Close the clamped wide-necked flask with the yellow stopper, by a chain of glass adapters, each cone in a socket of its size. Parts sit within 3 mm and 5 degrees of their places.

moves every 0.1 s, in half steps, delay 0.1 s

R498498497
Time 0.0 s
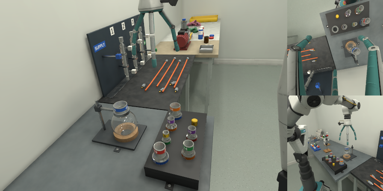C530 R505548404500600500410500457175t500404700i583548700m417548700e594468402

R501502495500498500500t500506500i495497500m505497500
R507510491500496500500t500512500i490494500m510494500
R519526484500494500500t500512500i490494500m510494500
R531544477500492500500t500511500i491495500m509495500
R540560469500492500500t500511500i490495500m510495500
R547572465500490500500t500511500i491495500m509495500
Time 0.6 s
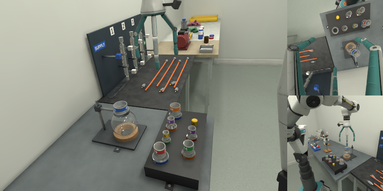C530 R507551402500600500411500454151t500418700i571541700m429541700e596469403

R547578465500490500500t500511500i491495500m509495500
R547584465500488500500t500511500i491494500m509494500
R540588469500488500500t500511500i491494500m509494500
R533592473500486500500t500511500i490494500m510494500
R523594479500486500500t500511500i490495500m510495500
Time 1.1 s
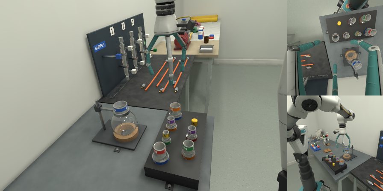C530 R517569396500600500415500447112t500439700i555531700m445531700e603475408

R517594485500486500500t500511500i490495500m510495500
R510586489500488500500t500512500i490494500m510494500
R507572491500488500500t500512500i490494500m510494500
R503554493500488500500t500512500i490494500m510494500
R501538495502490499500t500511500i489494500m510494500
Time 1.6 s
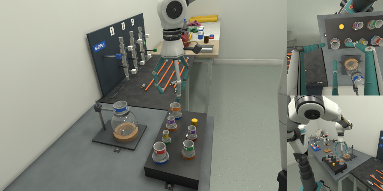C530 R520585394500600500420500441079t500456700i540523700m460523700e602481410

R501524497502490499500t500505500i495497500m505497500
R499514498500492500500t500503500i495497500m505497500e494508501
R499506498500494500500t500504499i496498499m504498499
Rt500509498i490494498m510494498
Rt500502499i497498499m503498499
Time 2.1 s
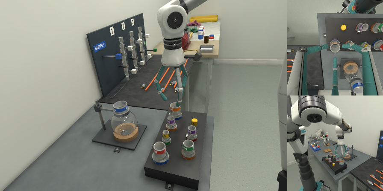C530 R520591393500600500424500435052t500468699i528517699m471517699e600484411

Rt500497501i502501501m499501501
hold
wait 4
R500496496
R499496494
hold
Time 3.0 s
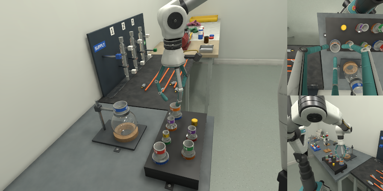C530 R520591393500600500424500435052t500467700i528516700m472516700e600484411

R498498497
hold
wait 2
R501506497
R501514497
R503530498
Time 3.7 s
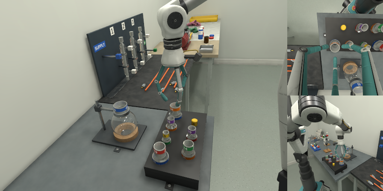C530 R520591393500600500424500435052t500467700i528516700m472516700e600484411

R502542499
R502548499
R501546497
R499534498
R501524497
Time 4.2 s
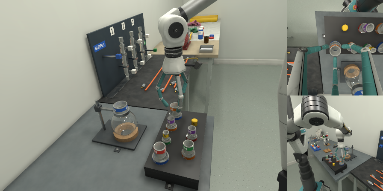C530 R520599393500600500424500435052t500467700i528516700m472516700e598488412

hold
hold
hold
hold
Rt500503500i497498500m503498500
Rt500506500i495497500m505497500
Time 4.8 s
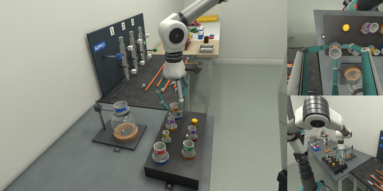C530 R521602393500600500424500435052t500467700i528516700m472516700e598489413

hold
Rt500506500i495497500m505497500
Rt500506500i495497500m505497500
Rt500506500i495497500m501499500
Rt500504498i495497498m505497498
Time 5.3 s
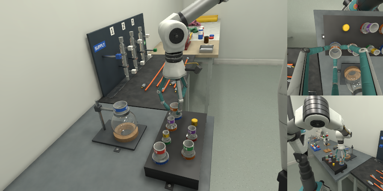C530 R521602393500600500424500435038t500476700i522513700m478513700e598489413

Rt500510496i487493495m514492495
Rt500515495i480488492m522487492
R498498497t500517495i478487492m523487492
hold
R498490497
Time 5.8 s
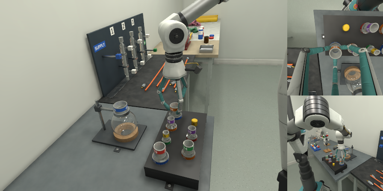C530 R521602393500600500424500435035t500477699i522512699m479512699e598489413

R499480498i478488492
R499458498
R498440497
R492418495
R481404492
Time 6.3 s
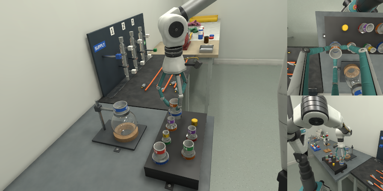C530 R520596393500600500424500435035t500477699i522512699m479513699e599487412

R459396490
R434394484
R410396479
R397400476e422464463
R390402473t500515496i477489492
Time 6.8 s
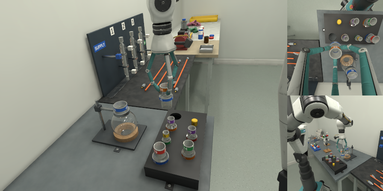C530 R510576392500600500424500435035t500477699i522512699m479513699e595479408

R387406472
R380416472
R378430471
R378454471
R385476471
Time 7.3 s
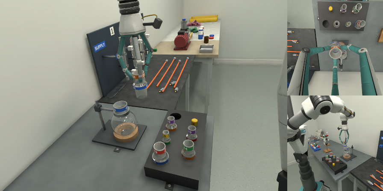C530 R484559387501600500424500435035t500478699i521513699m479512699e572474397

R404494476
R423506481
R448510487
R469514491
R484512493m523489492
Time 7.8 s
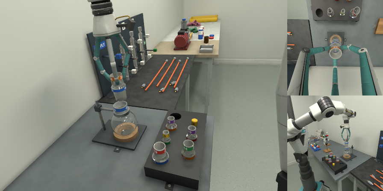C530 R470559384501600500424500435035t500478699i521513699m479512699e559478391

R492508495
R498504497
hold
hold
hold
hold
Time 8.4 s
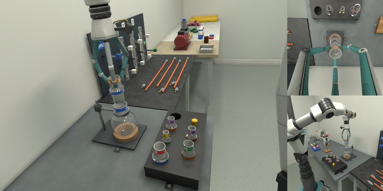C530 R469561384500600500424500435035t500478699i521513699m479513699e558479391

Rt500517495i473486490m527486490
R501502497t500522493i468483487m532483487
R501506497i467483486m533483486
R501510497
R501512497t500522493m533482486
R501512497
R501514497
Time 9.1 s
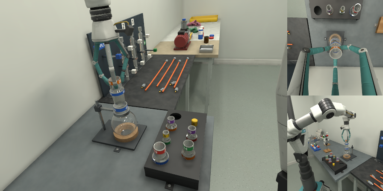C530 R469563384500600500424500435034t500478698i521513699m479513699e558480391

R501514497
R501514497
R501512497
R499512498
R499512498
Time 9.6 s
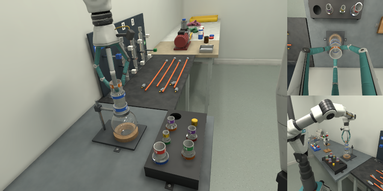C530 R469566384500600500424500435034t500478698i521513699m479513699e557481392

R499512498
R501514497
R501516497
R501516497
R501516497
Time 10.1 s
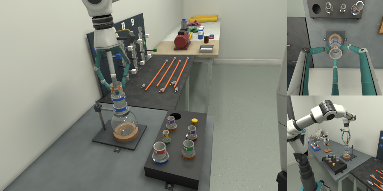C530 R469568384500600500424500435034t500478698i521513699m479513699e557482392

R501516497
R501518497
R499518498
R499518498
R501516497
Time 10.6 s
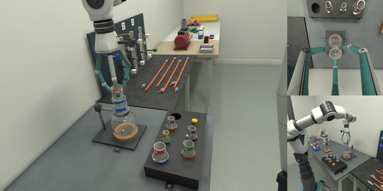C530 R469571384500600500424500435034t500478698i521513699m479513699e557484393

R501516497i467484486m533483486
R501516497
R501518497
R501518497
R499518498
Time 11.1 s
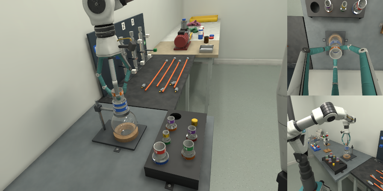C530 R469574384500600500424500435034t500478698i521513699m479513699e557485393

R499516498
R499516498
R501518497
R499522498
R499522498
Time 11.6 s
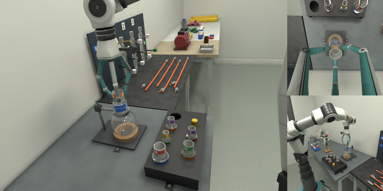C530 R469576384499600500424499435034t500478698i521513698m479513699e557486394

R499498498t500523492i469481488m531481487
hold
hold
hold
hold
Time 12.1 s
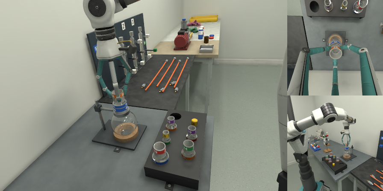C530 R469576384500600500424500435034t500478698i522512699m479513699e556486393

hold
Rt500512497i483491495m516491495
R501500497t500501500i500500501m500500501
R501498497t500499500i501500500m499500500
Rt500498500i501501500m499500500
R501496497i501501499m499500499
R501492497t500498500i502501500m498501500
R499484498t500497500i503501500m497501500
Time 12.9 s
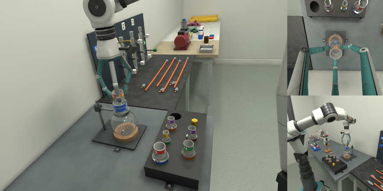C530 R469575384500600500424500435040t500476699i524514699m477514699e557486393

R500470496i501500500m498501500
R503450493t500497500i501501500
R512434488t500497500m499500500
R533438473
R557458454t500498501
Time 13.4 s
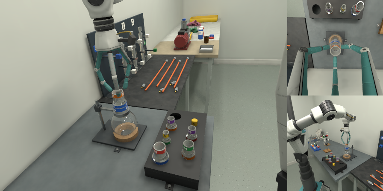C530 R470568383500600500424500435047t500471699i526515699m474515699e558483393

R585488435
R603516422
R611536417
R615550415
R615556415
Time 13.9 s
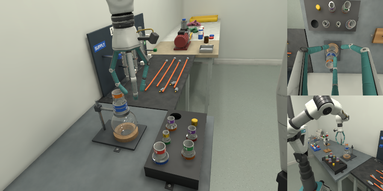C530 R487568370499600501424500435048t500469700i526515699m474515699e569475396

R613560413i501500500
R613558413
R612560414
R605560418e511484496
R596560426e496452465
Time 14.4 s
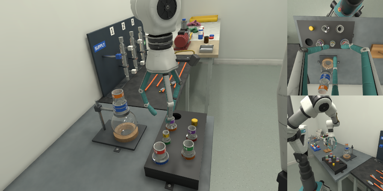C530 R509580353499600501424500435048t500469700i527515699m474515699e577471398

R574558441e481432441
R556554457e473430432
R535544472e473452444
R520534486e478474464
R508522493e486490480
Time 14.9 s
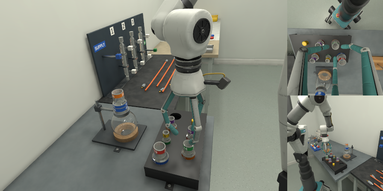C530 R522591343500600500424500435048t500469700i527515699m474515699e572459387

Re491498493
R501506497
hold
hold
hold
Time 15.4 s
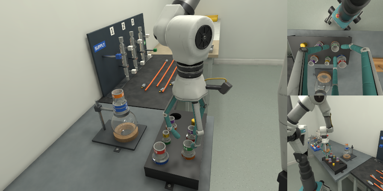C530 R523593343500600500424500435048t500469700i527515699m474515699e571459386

hold
R499504498t500501500i499500500m501500500
R499512498t500507498i492496498m508496498e491502493
R499526498t500502500i499500500m501499500e480502486
R499536498t500504499i496497499m504497499e470502478
R500540496t500498501i502501501m497501501e466504478
R501538497e467506480
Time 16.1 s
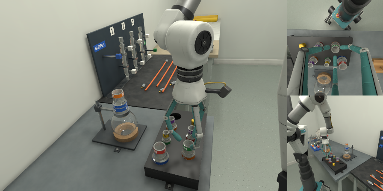C530 R523597343500600500424500435041t500473699i523514698m477513698e568459384

R501530497e475506485
R499520498e482504490
R499512498
hold
hold
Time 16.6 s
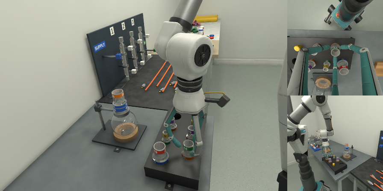C530 R523603343500600500424500435043t500472699i524514699m476514699e563459380

hold
hold
R500498496t500505500i497498500m504498500
hold
Rt500505500i497498500
Rt500505500i497498500m503498500
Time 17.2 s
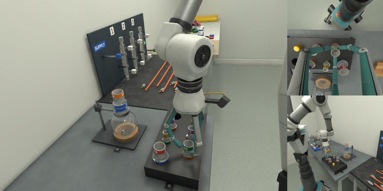C530 R523603343500600500424500435035t500477699i521512699m479512699e563459380

Rt500505500i497498500m503498500
Rt500505500i497498500m503498500
Rt500501500i497498501m503498501
Rt500503499i496498499m504498499
Rt500509497i488494496m511494496
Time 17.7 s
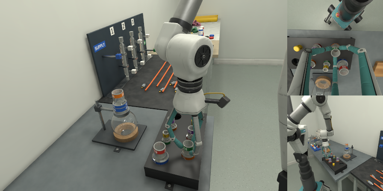C530 R523603343500600500424500435028t500481700i519511700m482510700e563459380

Rt500516494i481490492m519490492
R499494498t500517494i480489492m520489492
R499486498t500515495
R499468498i480488492m520488492
R501446497
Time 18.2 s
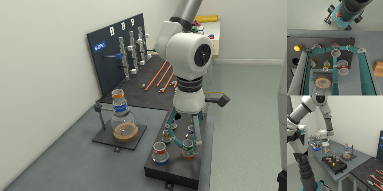C530 R523602343500600500424500435025t500483698i518510699m483510699e563459380

R494424501
R483406510
R464396522
R442390539
R423392551
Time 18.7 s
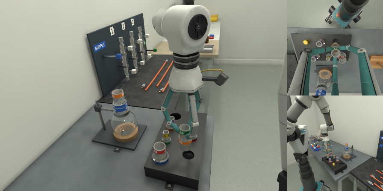C530 R520586346500600500424500435025t500483698i518510699m483510699e573454382

R412394560
R407396563
R405398567
R404398565
R402400566
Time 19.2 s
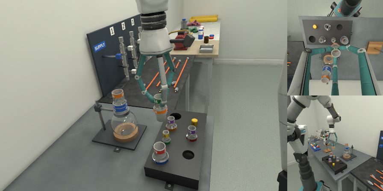C530 R503566358500600500424500435025t500483698i518510699m483510699e578453385

R400404567
R398410571
R396428572
R396454572
R404478565
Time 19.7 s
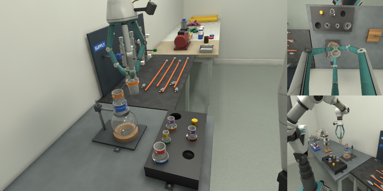C530 R483548373500600499424500435025t500483698i518510699m483510699e571456383

R419496556
R440506541
R462512525
R478514513
R487512505t500513496i479489492m521489492
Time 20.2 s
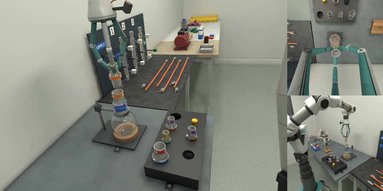C530 R470548383500600499424500435025t500483698i518510699m483510699e559465382

hold
hold
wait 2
R501500497t500516495i476487490m524487490
R501502497t500520493i470484486m529484486
R502508496t500521493i469483486m530483486
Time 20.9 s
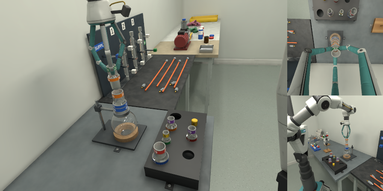C530 R468550384500600500424500435025t500483698i517510699m483510699e558466382

R502512496
R502514496m530484486
R501514497
R500512496
R500512496
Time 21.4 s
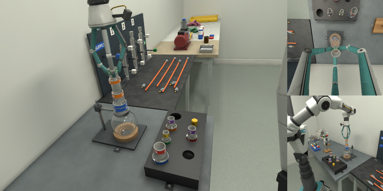C530 R469553384500600500424500435024t500484698i517510699m483509699e558467383

R500512496
R501514497
R501514497
R501514497
R499516498
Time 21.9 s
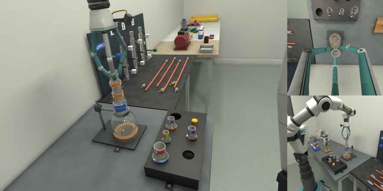C530 R469555383500600500424500435024t500483698i517510699m483509698e558468383

R499518498
R499518498
R501518497
R501518497
R501520497
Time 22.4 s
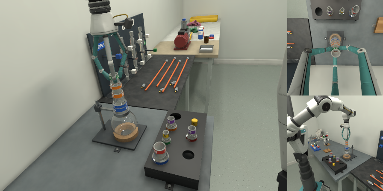C530 R469558384500600500424500435024t500483698i517510699m483509698e557469384

R501520497
R501520497
R501518497
R501518497
R501518497
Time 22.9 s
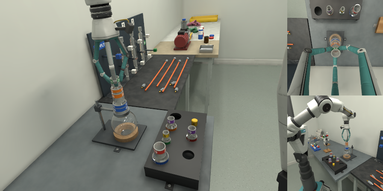C530 R469562384500600500424500435024t500483698i517510699m483509698e557471385

R501518497
R501518497
R501520497
R501522497
R499500498500500500500
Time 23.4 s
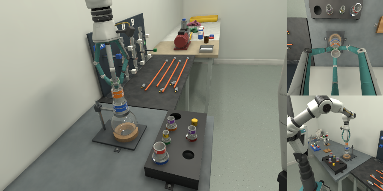C530 R469563384499600500424499435024t500484698i517510698m483509698e557471385

R499498498t500523492i471484488m529484488
hold
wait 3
Rt500521492i472484488m528484488
R501500497501498497500t500510496i486492495m514492495
Rt500499500i500500501m500500501
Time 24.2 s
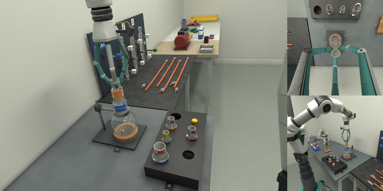C530 R469563384499600500424499435024t500484698i517510699m483509698e557471385

R501498497i501500500m499500500
Rt500499500i501501500m499501500
R501496497t500498500i501501499m499501499
R498492497t500497500i502501500m498501500
R498484497t500497500i503501500m498501500
R500474496t500498500i501500500
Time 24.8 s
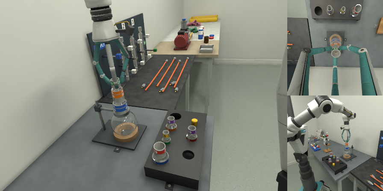C530 R469562384500600500424500435032t500479698i520512699m480511699e557471385

R504454495t500497500i501500500
R511440491t500497501
R528440481t500497501i501501501m499501501
R549458466
R572492452t500499500
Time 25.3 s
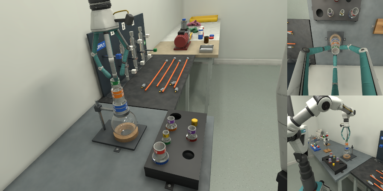C530 R471554383500600500424500435037t500475699i522512699m478512699e559467384

R585528444
R589562442
R587586443
R584598445
R582604446
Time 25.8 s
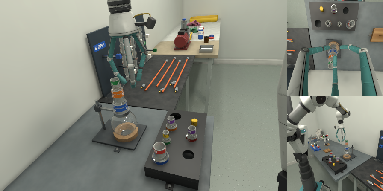C530 R486560373500600501424500435039t500474699i523513700m478513700e570460387

R580606447
R577604449
R567598453
R558590461
R543578470
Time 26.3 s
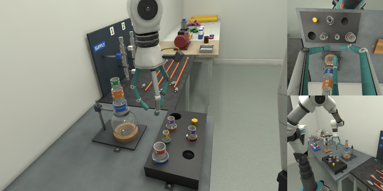C530 R501581363500600500424500435039t500474699i523513700m478513700e573462389

R529564478
R517546485
R509532492
R504518495
R501512497
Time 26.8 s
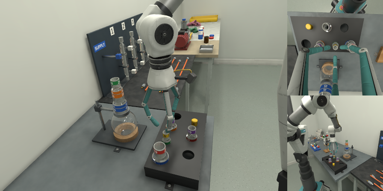C530 R507593359500600500424500435039t500474699i523513700m478513700e570465390

hold
hold
hold
hold
R501508497i498499499m502499499
R500520496t500506498i490494497m509495497
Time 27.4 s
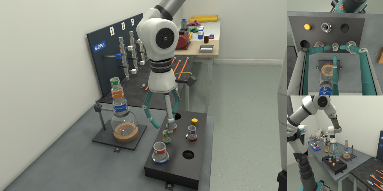C530 R508595359500600500424500435039t500474699i523513700m478513700e569466390

R500536496t500501500i498499500m502499500
R498544497t500504499i495497499m505497499
R499540498t500511497i487492496m513492496
R499532498t500500501i499500500m501500500
Ri507504502m494504502
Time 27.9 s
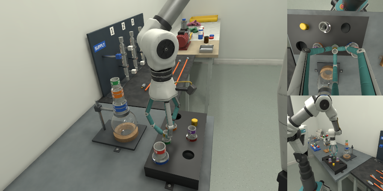C530 R507602359500600500424500435018t500483697i513507697m487507697e565469390

Rt500493503i509505503m491505503
R499502498t500498501i505503502m495503502
Ri501500500m499500500
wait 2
Rt500506499i496498500m504498500
hold
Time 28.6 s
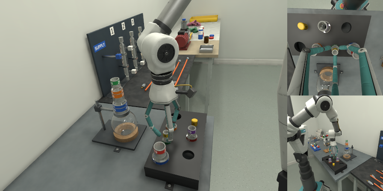C530 R507604359500600500424500435033t500477700i520511699m480511699e564470390

Rt500506500i496498500m504498500
Rt500504500i496498500m504498500
Rt500504500i496498500m504498500
Rt500505500i496498500m504498500
Rt500501500i499499500m500499500
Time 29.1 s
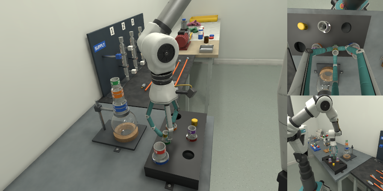C530 R507604359500600500424500435019t500485700i514508700m486508700e564470390

Rt500506498i492495497m508495497
Rt500511495i484490493m516490493
Rt500516494i478488491m521488491
R501494497
R501486497t500514495
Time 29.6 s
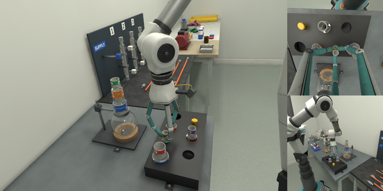C530 R507604359500600500424500435015t500488698i513507699m487507699e564470390

R500470496
R498452497
R495428499
R487404505
R477386512
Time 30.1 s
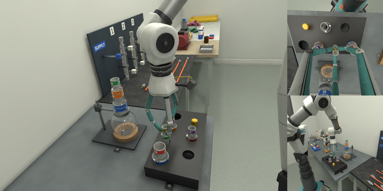C530 R507596359500600500424500435015t500488698i513508699m487507699e567467390

R465374519
R454368525m521490491
R448366529
R444366531
R441368531
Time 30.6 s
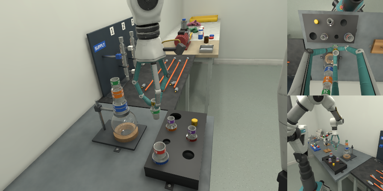C530 R500571364500600500424500435015t500488698i513507699m488508699e575459389

R441368531
R441368531
R436374534
R427386542
R416412546i478489491
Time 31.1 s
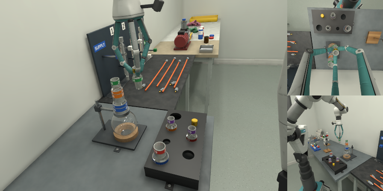C530 R488546371500600500424500435015t500488698i513507699m488508699e575455385

R409446550
R413476550
R427498542
R446508530
R465514516
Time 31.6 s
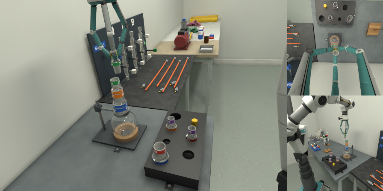C530 R472537381501600499424500435015t500488698i513508699m488508699e562461381

R480512510
R490510503
R496506500501502502500t500513496i477490491
hold
hold
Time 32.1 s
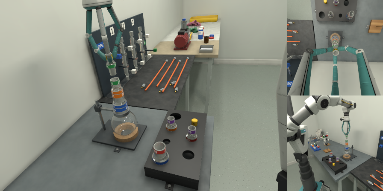C530 R468540383500600500424500435015t500488698i513508699m488508699e558464380

hold
hold
R501500497t500519493i471485486m529485487
R501506497t500520492i469484485m530484486
R502510496t500520492i468483484m531484485
R502514496
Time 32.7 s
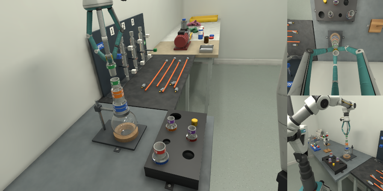C530 R469541383500600500424500435015t500489698i513508699m488508699e559464381

R501514497
R501514497
R501512497
R501512497
R501512497
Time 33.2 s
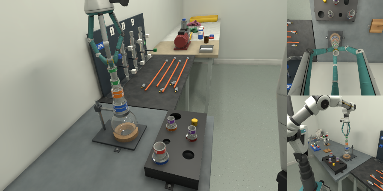C530 R469544383500600500424500435015t500489698i513508699m488508699e559465382

R501514497
R501514497
R501516497e496504500
R499516498i468484484m532485485
R499516498
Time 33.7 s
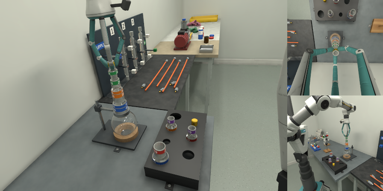C530 R469546384500600500424500435015t500489698i513508699m488508699e559466382

R499518498
R499518498
R501518497
R501518497
R501518497
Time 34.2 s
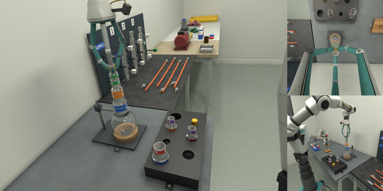C530 R469549384500600500424500435015t500489698i513508699m488508699e558466382

R499518498
R499518498
R498518497
R500518496
R500520496
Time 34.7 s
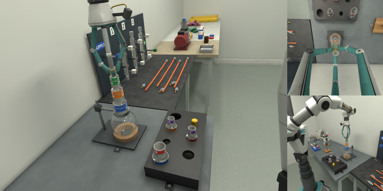C530 R469552384500600500424500435015t500489698i513508699m488508699e558467383

R499522498
R499500498
R498498497
R498498497
hold
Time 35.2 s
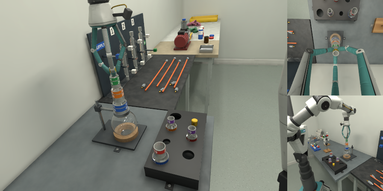C530 R469552384500600500424500435014t500489698i513508698m488508699e558467383

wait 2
R500500496t500514495i475488490m524489490
R500498496t500505498i491496497m509496497
Rt500499500i501500500m499500500
R500496496t500499500i501501500m499501500
Rt500499500i501501500m499501500
R500494496t500498500i501501500m499501500
R500486496t500493500i505503500m496502500
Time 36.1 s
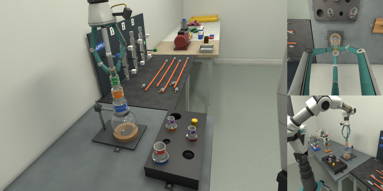C530 R469551384500600500424500435020t500486698i515510699m485509699e558467383

R501472497t500492501i505503500m495503500
R505454497t500493501i504502500
R514440496
R537444496m499500500
R566462493
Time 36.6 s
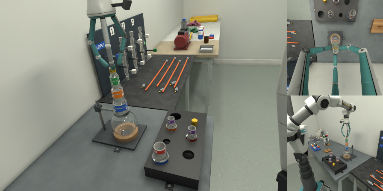C530 R470544384500600500424500435034t500477699i520512699m480512699e559465382

R593500491
R609534491t500499500
R613566490
R610584490
R607594487
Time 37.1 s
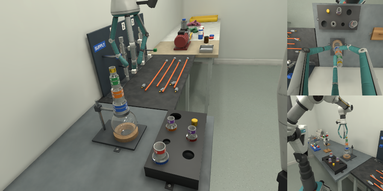C530 R491550382500600500424500435035t500476699i520512699m480512699e578458389

R604598487
R603600489
R603600489e556512532
R603600489
R602600488
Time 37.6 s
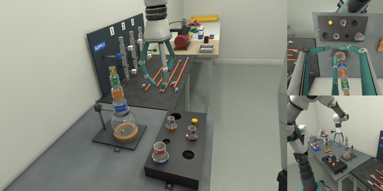C530 R509568381500600500424500435035t500476699i520512699m480512699e589459395

R602600488
R600600489
R592594489
R578588490
R556576492
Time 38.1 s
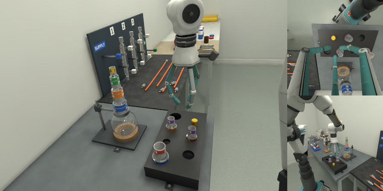C530 R531589379500600500424500435035t500476699i520512699m480512699e599463400

R538564493
R523546496
R512532497
R505520497
R502512496
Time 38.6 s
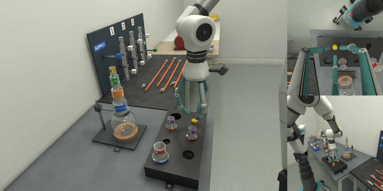C530 R536599378500600500424500435035t500476699i520512699m480512699e598466402

hold
hold
hold
R499508498
R499518498
R499532498
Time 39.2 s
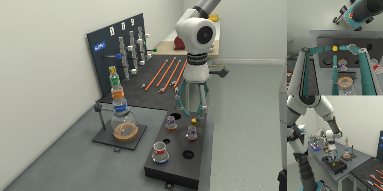C530 R536600378500600500424500435035t500476699i520512699m480512699e597467403

R497540499
R499536498
R499528498
R499516498
hold
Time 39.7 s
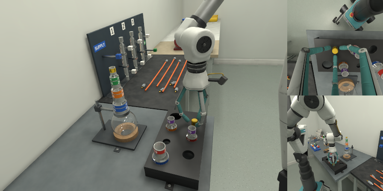C530 R536607378500600500424500435035t500476699i520512699m480512699e593471404

hold
hold
hold
Rt500504500i497498500m503498500
hold
Rt500504500m503498500
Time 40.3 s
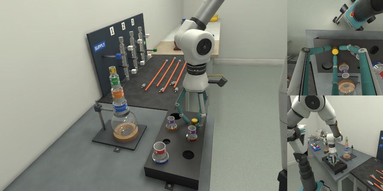C530 R536608378500600500424500435031t500478699i519511699m481511699e592472404

Rt500504500i497498500m503498500
Rt500504500m503498500
Rt500504500i497498500m503498500
Rt500504500i497498500m503498500
Rt500504500m503498500
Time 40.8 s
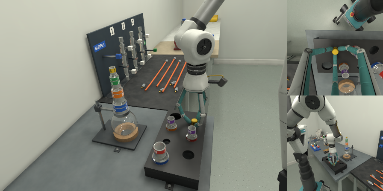C530 R536608378500600500424500435021t500484699i515509699m486508699e592472404

Rt500501500i499499500m501499500
Rt500506498i492495497m509495497
Rt500512495i484490493m516491493
Rt500516494i480488491m520488491
R500494496
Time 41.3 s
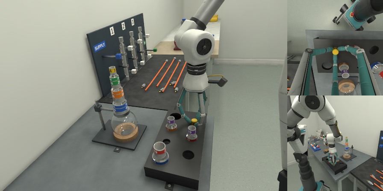C530 R536608378500600500424500435017t500487699i514508699m487508699e592472404

R500484496t500514495i480489492
R498468497
R499446498
R487422498
R471398499
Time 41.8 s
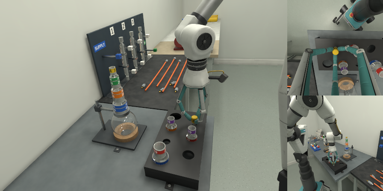C530 R536603378500600500424500435016t500487698i513508699m487507699e594470403

R449384500
R431376502
R418374503
R410374502
R406374503
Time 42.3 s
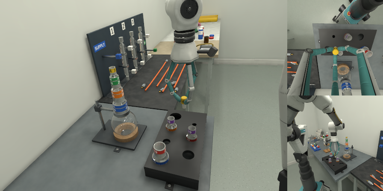C530 R523578379500600500424500435016t500487698i513508699m487507699e597460398

R405376501e466472467
R405376501e460472464
R405376501
R405376501
R405376501
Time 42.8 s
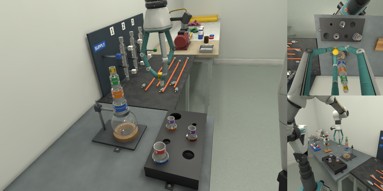C530 R506556381500600500424500435016t500487698i513508699m487507699e591456392

R402380503t500513495m520490492
R394388503
R387408502
R381438504
R385470503
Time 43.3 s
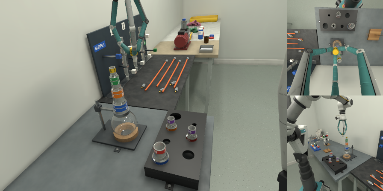C530 R486534382500600500424500435016t500487698i514508699m488508699e577454385

R402494503
R427506502
R453512500
R474512499
R487512498
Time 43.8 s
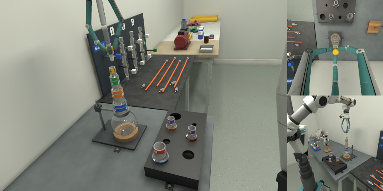C530 R470534383501600500424500435016t500487698i514508699m488508699e560461379

hold
hold
hold
hold
R501500497t500515495i476488490m523487490
R501504497t500520492i471485486m528484486
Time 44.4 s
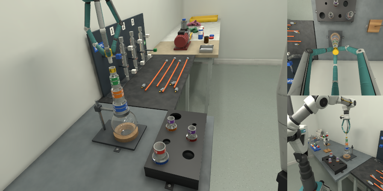C530 R468535384500600500424500435016t500487698i514508699m488508699e558462379

R501508497i470484486m529483485
R502512499
R502512499
R502512499
R501512497
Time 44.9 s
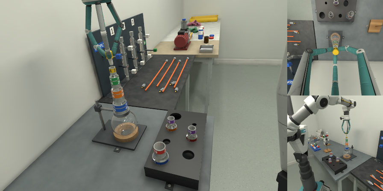C530 R469537384500600500424500435016t500488698i513509698m488507699e559463380

R501514497
R501514497
R501514497
R501514497
R501514497
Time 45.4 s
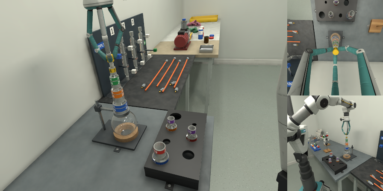C530 R469540384500600500424500435015t500488698i513509698m488507698e559463380

R501516497i470484486m530484486
R501516497
R501518497
R499520498
R499520498
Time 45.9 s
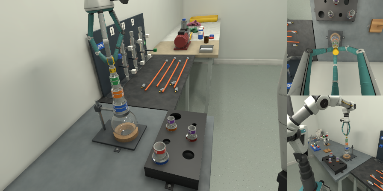C530 R469542384500600500424500435015t500488698i513509698m488508698e559464381

R499520498
R501518497
R501518497
R501518497
R501520497
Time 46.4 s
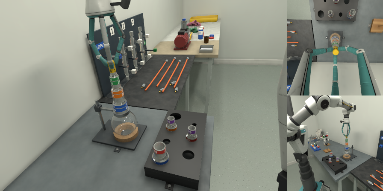C530 R469545384500600500424500435015t500488698i513509698m488508698e559465382

R499524498
hold
R499498498t500521492i472483487m528483486
hold
hold
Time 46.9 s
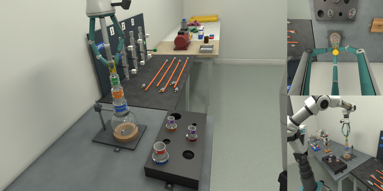C530 R469545384499600500424499435015t500488697i513508698m488508698e559466382

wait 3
Rt500511496i485491494m515491494
Rt500499500i500500501m500500501
R501498497i501500500m499500500
R501496497t500499500i501501500m499501500
Rt500499500i501501499m499501499
R499494498t500498500i502501500m498501500
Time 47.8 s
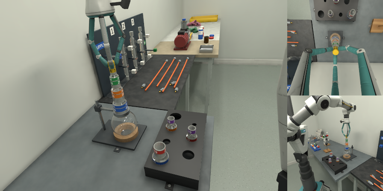C530 R469545384500600500424500435020t500486698i515509699m486509699e559465382

R499486498t500490501i508504500m492505500
R499476498t500487501i509505501m490505501
R500456496t500489501
R501436495i504502501
R509424488t500498501m498501500
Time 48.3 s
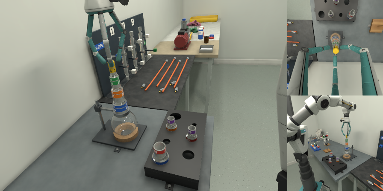C530 R469542384500600500424500435043t500473699i524514699m476514699e559464381

R516424481i501500500
R523436477
R527452475
R523470477
R517480482
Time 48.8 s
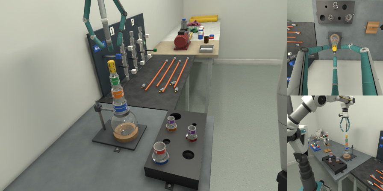C530 R472528381500600500424500435047t500471700i526515699m474515699e563458378

R512488488
R507492491
hold
hold
hold
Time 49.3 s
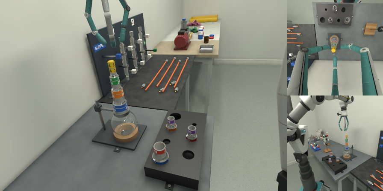C530 R474526379500600500424500435047t500471700i526515699m474515699e564456378

hold
hold
hold
hold
hold
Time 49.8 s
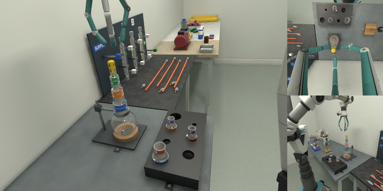C530 R474526379500600500424500435047t500471700i526515699m474515699e564456378

hold
hold
hold
hold
hold
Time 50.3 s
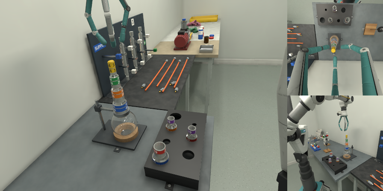C530 R474526379500600500424500435047t500471700i526515699m474515699e564456378

done
